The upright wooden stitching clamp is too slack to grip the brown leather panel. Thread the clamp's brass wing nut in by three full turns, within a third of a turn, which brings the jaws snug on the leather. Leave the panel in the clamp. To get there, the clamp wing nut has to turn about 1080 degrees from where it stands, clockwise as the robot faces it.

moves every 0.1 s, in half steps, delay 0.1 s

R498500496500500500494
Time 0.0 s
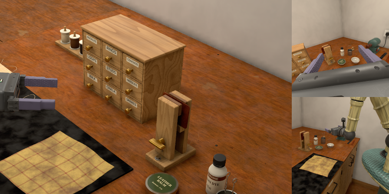C532 R452643481599507511511487402107e376562464

R511506503494498497500
R532516510485498492488
R562532519474494485500
R587546528461490478489
R596558531453488475500
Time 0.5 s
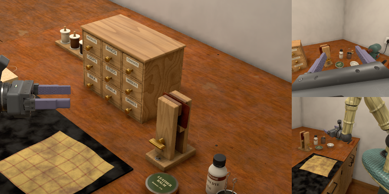C532 R465649485599499514513467407081e384573474

R592560528450486474489
R584560526450484474500
R578564527450482474490
R570566529451480476500
R563566530452480478490
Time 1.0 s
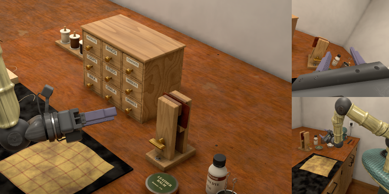C532 R488665494594488532512426434060e400602488

R554568530452478478500
R546570532450476479500
R537572535450476479500
R528576535451476481500e505612518
R519572531456478485500e490614519
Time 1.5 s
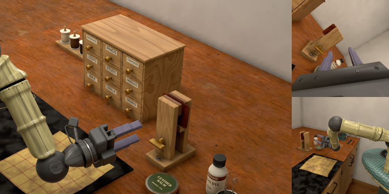C532 R501684503583491556505403476050e406630493

R512562527462480488500e477610517
R506546520472484490500e475596513
R500534513480488492500e479576507
R497524506489494497500e488550502
Re494520501
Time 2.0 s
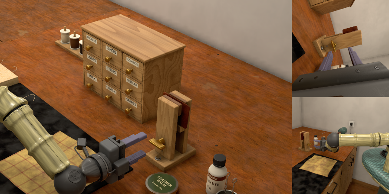C532 R504696508574500567500400500050e401651496

hold
R497500495500500500500
R498500496499500498494
R504508503
R512518514500500500490e500534496
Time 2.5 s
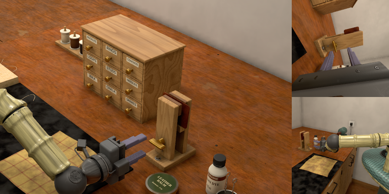C532 R504697509574500567499400501035e401652496

R521524523501500502500e494554494
R526526527501500502492e497554490
R526518527e507538487
R524510524502502499494
R517504516
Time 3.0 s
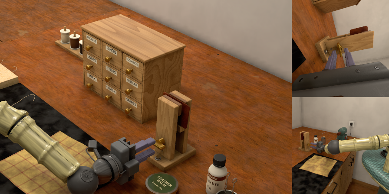C532 R512702517574500567500400500020e401662494

R510502511500500500500
R505500504
hold
hold
R496500497500500500480
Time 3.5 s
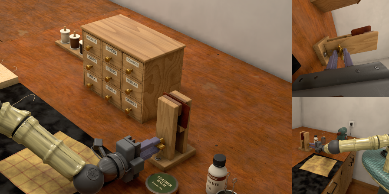C532 R513702518574500567500400500020e402662493

hold
R490494498
hold
R495502496
R494502497
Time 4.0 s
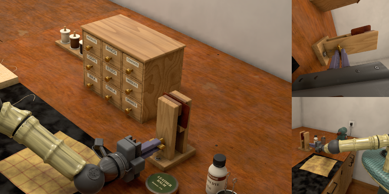C532 R514702518574500567500400500008e403662493

R492502498
hold
hold
R494500497522500520500e507500496
R494500497546500544500e512490496
R494500497564500561500
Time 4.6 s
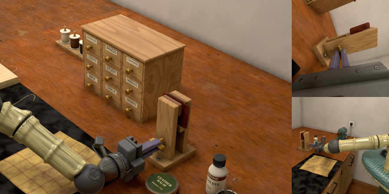C532 R514702518574500567514402484008e404661493

R493500499576500571500
R493500499580500575500e528470490
R493498499583500576500e509494495
R495498498584500578500e503506496
R494498497584500578500e501506497
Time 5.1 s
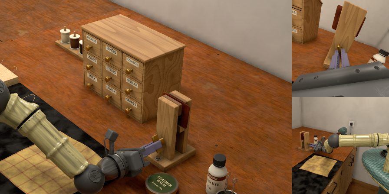C532 R514702518574500567563466430008e409654491

R494498497583500576500e499506498
R494498497583502576500e504506498
R495498496583502576500e499506498
R495498496583502576500e499506498
R495498496583502576500e499506498
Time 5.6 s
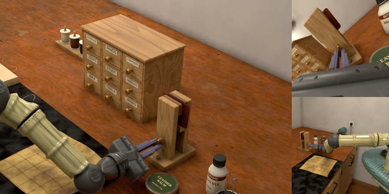C532 R513702518574500567552564443008e408654491

R497498495580502575500e504508498
R497498495572502568500e504508498
R496498493559502557500e504508498
R496500493541502539500e499502498
R496500493524502524532e505504497
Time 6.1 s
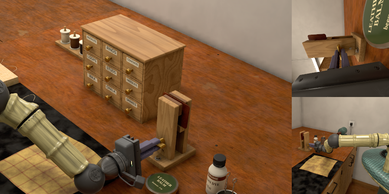C532 R513702519574500568503600497008e408654491

R496500493510502511500e504508498
R497500495504502503500
hold
R499500498496500497524
R498500496478500480500
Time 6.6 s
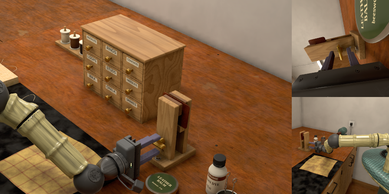C532 R513702518574500567501600499060e408654491

R498500496456500460500e472552506
R496500497441500443500
R496500500431500434500
R496500497430500431500e487534498
R496500497428500432500e501512497
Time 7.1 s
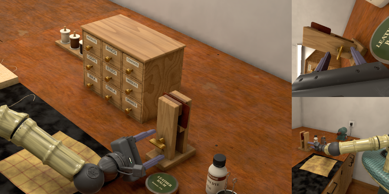C532 R513702518574500567546572448064e401666493

R500498496427500430500e507500496
R498498496427498430500e509500495
R499498498427498430500e509500495
R496500497427500430500e507504496
R496500497427500430500e503506496
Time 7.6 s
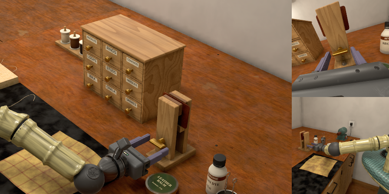C532 R513702518574500567565477428064e401666493

R496500497425500431500e503508496
R499500498425500431500e505502497
R499498498427498430500e503502496
R496498497428498432490e503506496
R496500497432500436500e503504496
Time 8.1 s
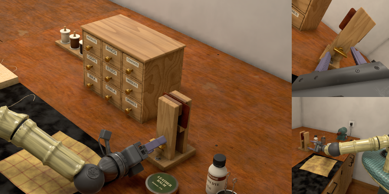C532 R513702518574500567532412465054e401666493

R496500497441500443476e507500496
R498500496455500458500e507502496
R498500496473500476500e505502497
R497498499487500489500
R497498499
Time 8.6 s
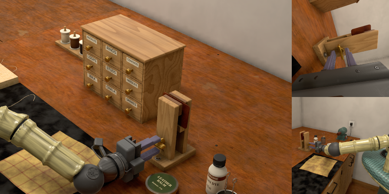C532 R513702518574500567500400500030e401666493

hold
R498500496500500500470
hold
hold
hold
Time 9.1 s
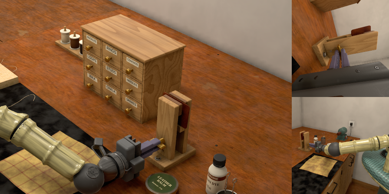C532 R513702518574500567500400500008e401666493

R496502497501500502500
R496502497517500516500
R496500497539500536500
R496500497558500553500e522472495
R498500496569500566500
R498500496576500571500
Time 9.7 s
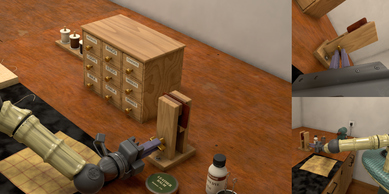C532 R513702518574500567528409468008e405658492

R496500497580500573500e530472489
R496500497580500575500e511498494
R496500497580500575500e503508496
R496500497580502575500e505508497
R496500497580502575500e504508498
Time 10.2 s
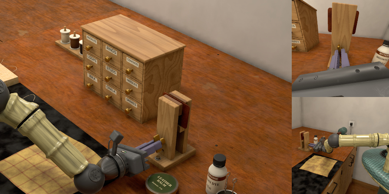C532 R514702518574500567567488427008e409653491

R496500497581502577500e504510498
R496500497581502577500e499508498
R496500497581502577500e499506498
R496500497581502577500e504508498
R496500497575502569500e504510498
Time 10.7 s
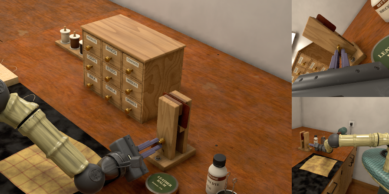C532 R514702518574500567540580455008e409653491

R496500497566502560500e499506498
R496500497549502546500e497506499
R496500497531502529532
R496500497515502515500e502506499
hold
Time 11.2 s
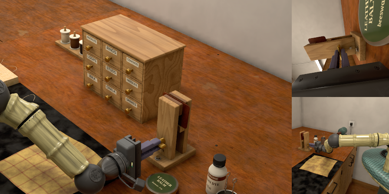C532 R514702518574500567500600500030e409653491

hold
hold
hold
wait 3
R495498496
hold
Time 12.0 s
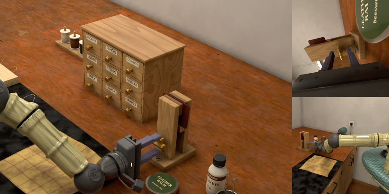C532 R514702518574500567500600500040e408653491

hold
R498500496
R498500496500500500524
R498500496486500487500
R496500497466500466500e478548505
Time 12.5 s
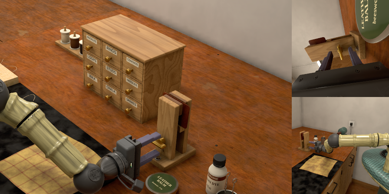C532 R514702518574500567507599492064e408654492

R496502497446500449500
R496502497433500438500
R496498497428498432500e481546499
R496500497427498430500e494524497
R498498496430500431500e503508496
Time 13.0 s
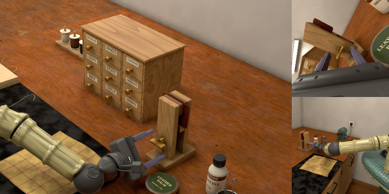C532 R513702518574500567552563443064e401666493

R499500498428500432500e504506495
R497500499427500430500e503504496
R496498497427498430500e507502496
R498498496427498430500e503504496
R498498496427500430500e507500496
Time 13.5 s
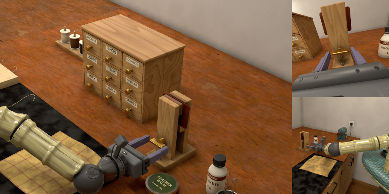C532 R513702518574500567565475428064e401666493

R497500499427500430500e507502496
R499500498425500431500e503508496
R498500496425500431500e507504496
R496498497429498434490e507500496
R496500497436498439500e504504495
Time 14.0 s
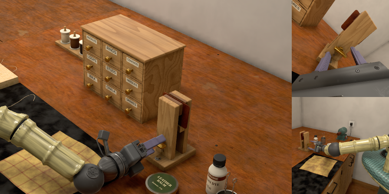C532 R513702518574500567525407472063e401666493

R496500497450500452467e507506496
R498500496468500469500e505502497
R498498496483500484500
R498500496492500493500e507500496
hold
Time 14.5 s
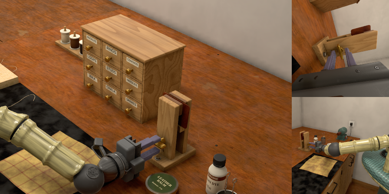C532 R513702518574500567500400501030e401666493

hold
R496500497501500502470
hold
R497498499502500499500
hold
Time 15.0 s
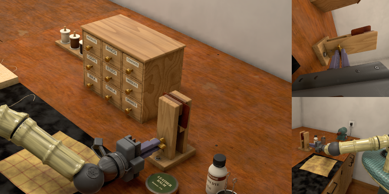C532 R513702518574500567500400500008e401665493

R499500498509500509500
R499500498531500529500
R499500498550500548500e518480495
R499500498564500561500
R499500498572500568500
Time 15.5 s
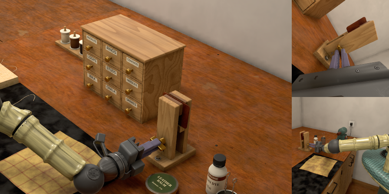C532 R513702518574500567535415461008e405660493

R499500498577502572500e530460489
R499500498580502575500e514484493
R499500498580502575500e509504495
R499500498581502577500e504506498
R499500498580502575500e504508498
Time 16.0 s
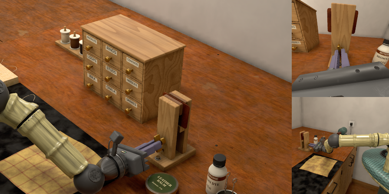C532 R513702518574500567567490426008e408654491

R499500498581502577500e505506497
R499500498581502577500e501504497
R499500498581502577500e499506498
R499500498581502577500e499506498
R499500498580502573500e499508498
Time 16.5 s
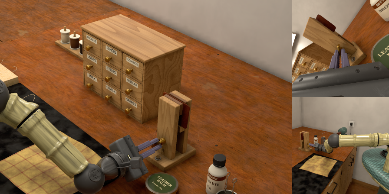C532 R513702518574500567539581456008e408654491

R499500498570502565500e499506498
R499500498557502551500e499506498
R499500498537502535500e504506498
R499500498522502520532
hold
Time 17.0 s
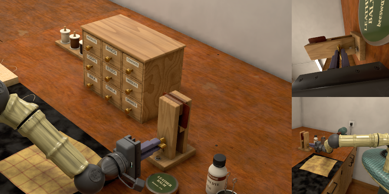C532 R514702518574500567501600499008e409654491

hold
hold
R496498497493500495524
R496500497473500476500e482538505
R496500497454500456500e464564508
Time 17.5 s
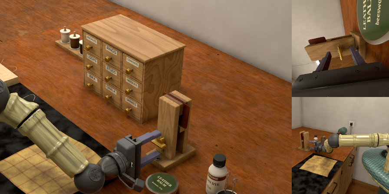C532 R514702518574500567508599491064e407656492

R495502498438500442500
R496500497430500433500e475554500
R498500496427500430500e494526497
R499498498427500430500e503508496
R499498498427498430500e504506495
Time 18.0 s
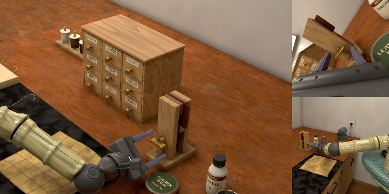C532 R514702518574500567556555438064e401666493

R496500497427498430500e509500495
R498498496427500430500e507502496
R498498496427500430500e503506496
R496502497426500433500e501508497
R496498497428500432500e505502497
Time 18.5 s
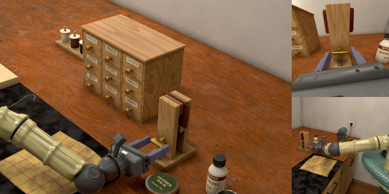C532 R514702518574500567562464431064e401666493

R498498496427498430500e509500495
R498500496427498430500e506506494
R497500499428500432490e505502497
R497500499433500438500e501506497
R498498496441500445466e507500496
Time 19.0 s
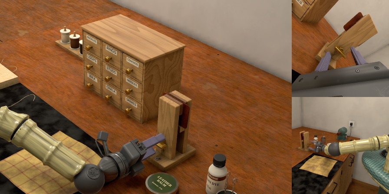C532 R514702518574500567519404479054e401666493

R498500496459500461500
R498498496477500478500e507500496
R496500497488500490500
hold
hold
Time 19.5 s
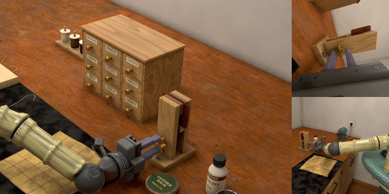C532 R514702518574500567500400501030e401665493

R497500499503500501470
hold
R496500497500500500500
hold
hold
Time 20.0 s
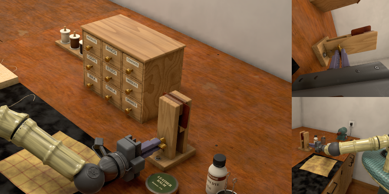C532 R514702518574500567500400500008e401666493

hold
R498500496522500520500
R498500496545500542500e520476496
R498500496562500558500e524474494
R498500496570500565500
R498500496576500571500e540458486
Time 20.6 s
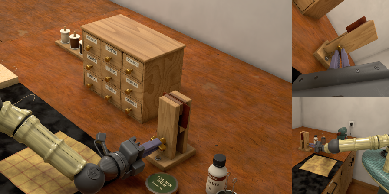C532 R514702518574500567536416460008e406658492

R498500496580500573500e526474489
R498500496580500575500e514496493
R498500496581500577500e503504496
R498500496581502577500e499506498
R498500496580502575500e499504498
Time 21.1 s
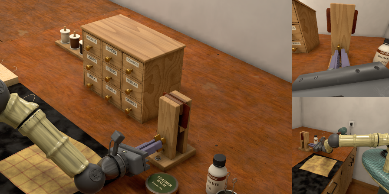C532 R514702518574500567567503426008e409654491

R496500497580502575500e505506497
R496500497581502577500e504506498
R496500497583502576500e499506498
R496500497580502575500e499508498
R496500497572502568500e504508498
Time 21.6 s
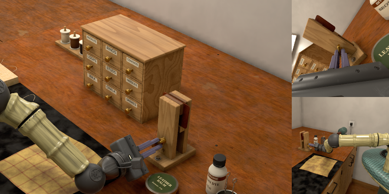C532 R514702518574500567533587464008e409654491

R496500497563502559500e502508499
R496500497545502542500e502510499
R496500497527502524532
R496500497513502511500e499504498
R498498496505502504500
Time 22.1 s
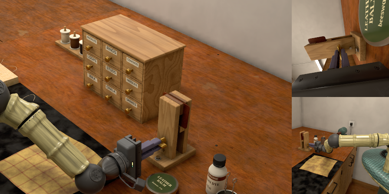C532 R514702518574500567501600499035e409654491

hold
R498500496499500498524
R498500496482500483500
R498500496460500462500e476550506
R497500499442500447500
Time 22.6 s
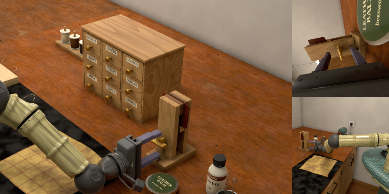C532 R514702518574500567509599490064e406658492

R496500500432500436500
R496498497430500431500e481538499
R496500497428498432500e498518496
R498498496427500430500e503506496
R498500496427500430500e504504495
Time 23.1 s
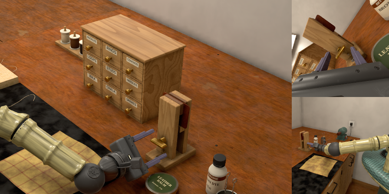C532 R514702518574500567557553437064e401666493

R496500497427500430500e507502496
R498500496427500430500e507502496
R499498498428498432500e504504495
R499498498426498433500e509500495
R496500497425500431500e505502497
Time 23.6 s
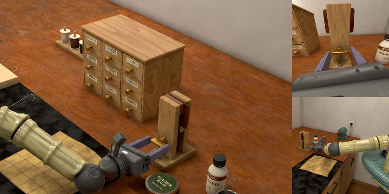C532 R514702519574500567562463431064e401666493

R496500497427500430500e501506497
R496500497427498430490e504506495
R498498496430498435500e507502496
R498498496437500441476e505502497
R497500499453500455500e503506496
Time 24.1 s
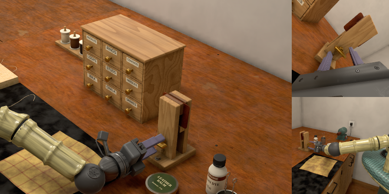C532 R514702518574500567518404480044e401666493

R497500499472500472500e509502495
R498500496485500485500
R498498496
hold
R497498499500500500470
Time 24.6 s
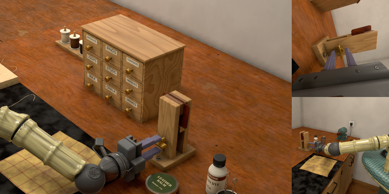C532 R514702518574500567500400500030e401666493

hold
hold
hold
hold
R498500496514500513500
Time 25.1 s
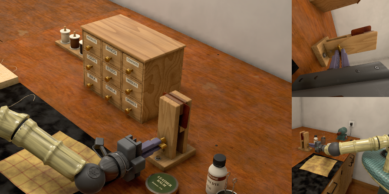C532 R514702518574500567500400500008e401666493

R496500497536500533500
R498500496554500551500e522472495
R498500496567500562500
R498500496572500568500e536458488
R498500496577500572500e526468489
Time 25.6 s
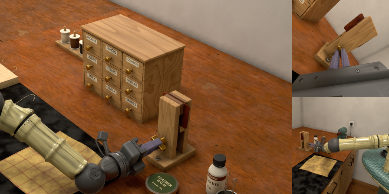C532 R514702519574500567537417458008e407656492

R498500496580500575500e516492492
R498500496581502577500e507504496
R498500496581502577500e499504498
R496500497580502575500e499504498
R496500497580502575500e505506497
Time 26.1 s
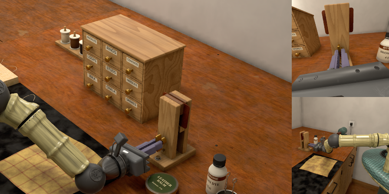C532 R514702519574500567567505426008e409654491

R496500497581502577500e504508498
R498500496581502577500e499506498
R498500496581502577500e499506498
R498500496577502572500e504510498
R496500497567502562500e504510498
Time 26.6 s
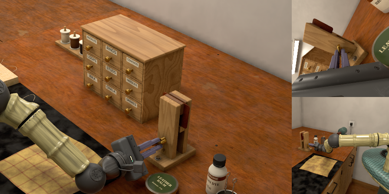C532 R514702519574500568526592471008e409654491

R496500497553502549500e499504498
R496500497535502531500e499502498
R496500497518502517532
hold
hold
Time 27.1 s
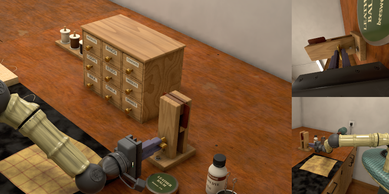C532 R514702519574500567500600500032e409653491

hold
hold
hold
R498500496478500480524e484534504
R498500496455500458500e468560508
R496500497440500441500
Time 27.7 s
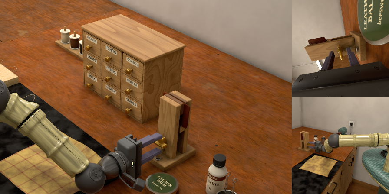C532 R514702518574501567510599488058e405659492

R497498499431500434500
R496500497428500432500e492532498
R496500497427498430500e504510495
R498498496427500430500e503508496
R498500496427500430500e503504496
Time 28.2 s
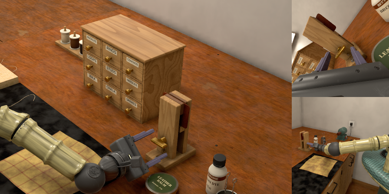C532 R514702519574500567558550436064e401666493

R497498499427498430500e509500495
R499498498427498430500e504502495
R498500496427500430500e503506496
R496500497427500430500e507502496
R496500497428500432500e507498496
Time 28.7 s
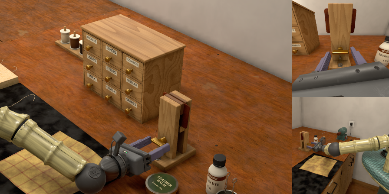C532 R514702519574500567561459432064e401666493

R498498496425500431500e505502497
R498500496425500431490e505502497
R496500497432498436500e504506495
R499498498441498443469e504504495
R499500498455500458500e504506495
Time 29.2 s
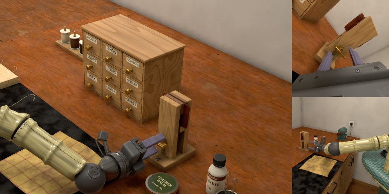C532 R514702519574500567516403482044e401666493

R498500496473500476500e505500497
R496500497487500489500
R496500497495500496500
hold
R498500496500500500470
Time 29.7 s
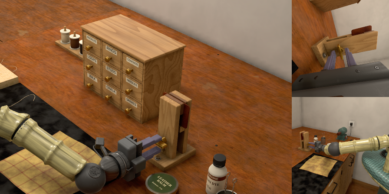C532 R514702519574500567500400501030e401666493

R498498496
hold
hold
R497500499503500501500
R497500499518500517500
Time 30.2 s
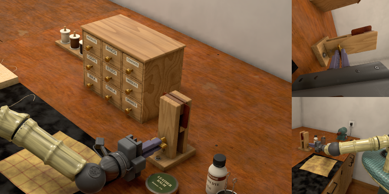C532 R514702519574500567500400500008e402666493

R497500499540500538500
R497500499558500553500e520474494
R497500499568500564500
R497500499575500569500
R497498499577502572500e525470491
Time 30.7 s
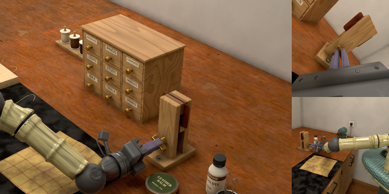C532 R514702519574500567540420456008e408655491

R497498499580502575500e507494496
R497498499581502577500e505508497
R499498498580500575500e503506496
R499498498580500575500e503506496
R499498498583502576500e501504497
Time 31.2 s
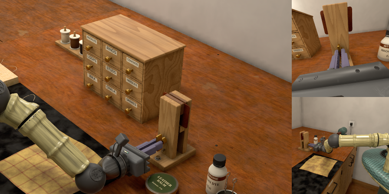C532 R514702519574500567567509426008e409654491

R499498498583502576500e501504497
R499498498580502575500e505508497
R499498498580502575500e499506498
R499498498576502571500e499506498
R498498496566502560500e501504497
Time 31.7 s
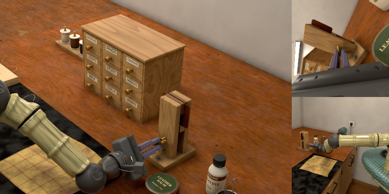C532 R514702519574501568529590468008e409654491

R498500496548502545500e501506497
R498500496531502529500e499508498
R498500496516502514500
hold
R498500496501502502500
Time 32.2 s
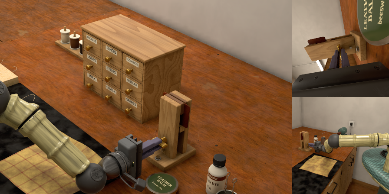C532 R514702519574500568500600500008e409654491

hold
hold
R498500496500502500522
hold
hold
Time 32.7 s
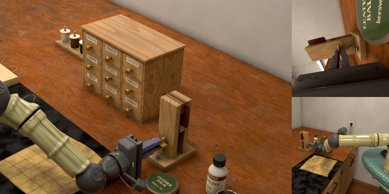C532 R514702519574500567500600500030e409654491

hold
R497498499500500500520
R491498491
R481500481499500498515
R464498467
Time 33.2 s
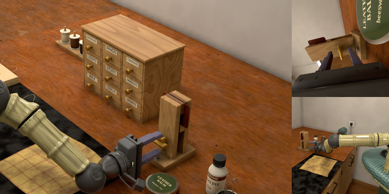C532 R513702518574500567500600500059e408653491

R449492455500500500505
R442480447e469490519
R441468443e467486520
R446462449e471484518
R459458461e470492516
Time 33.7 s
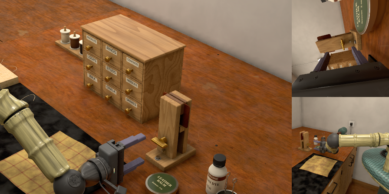C532 R500697505574501567500600499070e400649497

R474468477e474500511
R488486490
hold
hold
hold
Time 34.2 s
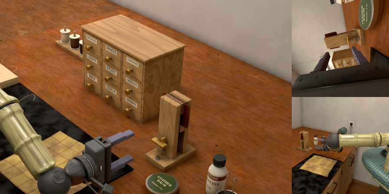C532 R495692502574500567500600500070e397649498

R496498497
hold
hold
hold
hold
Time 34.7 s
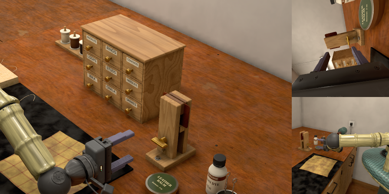C532 R495692502574500567500600500070e397648498

hold
hold
hold
hold
hold
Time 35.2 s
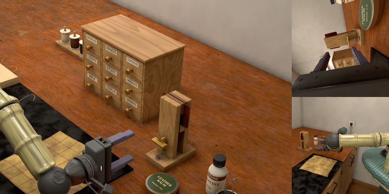C532 R495692502574500567500600500070e397648498

done
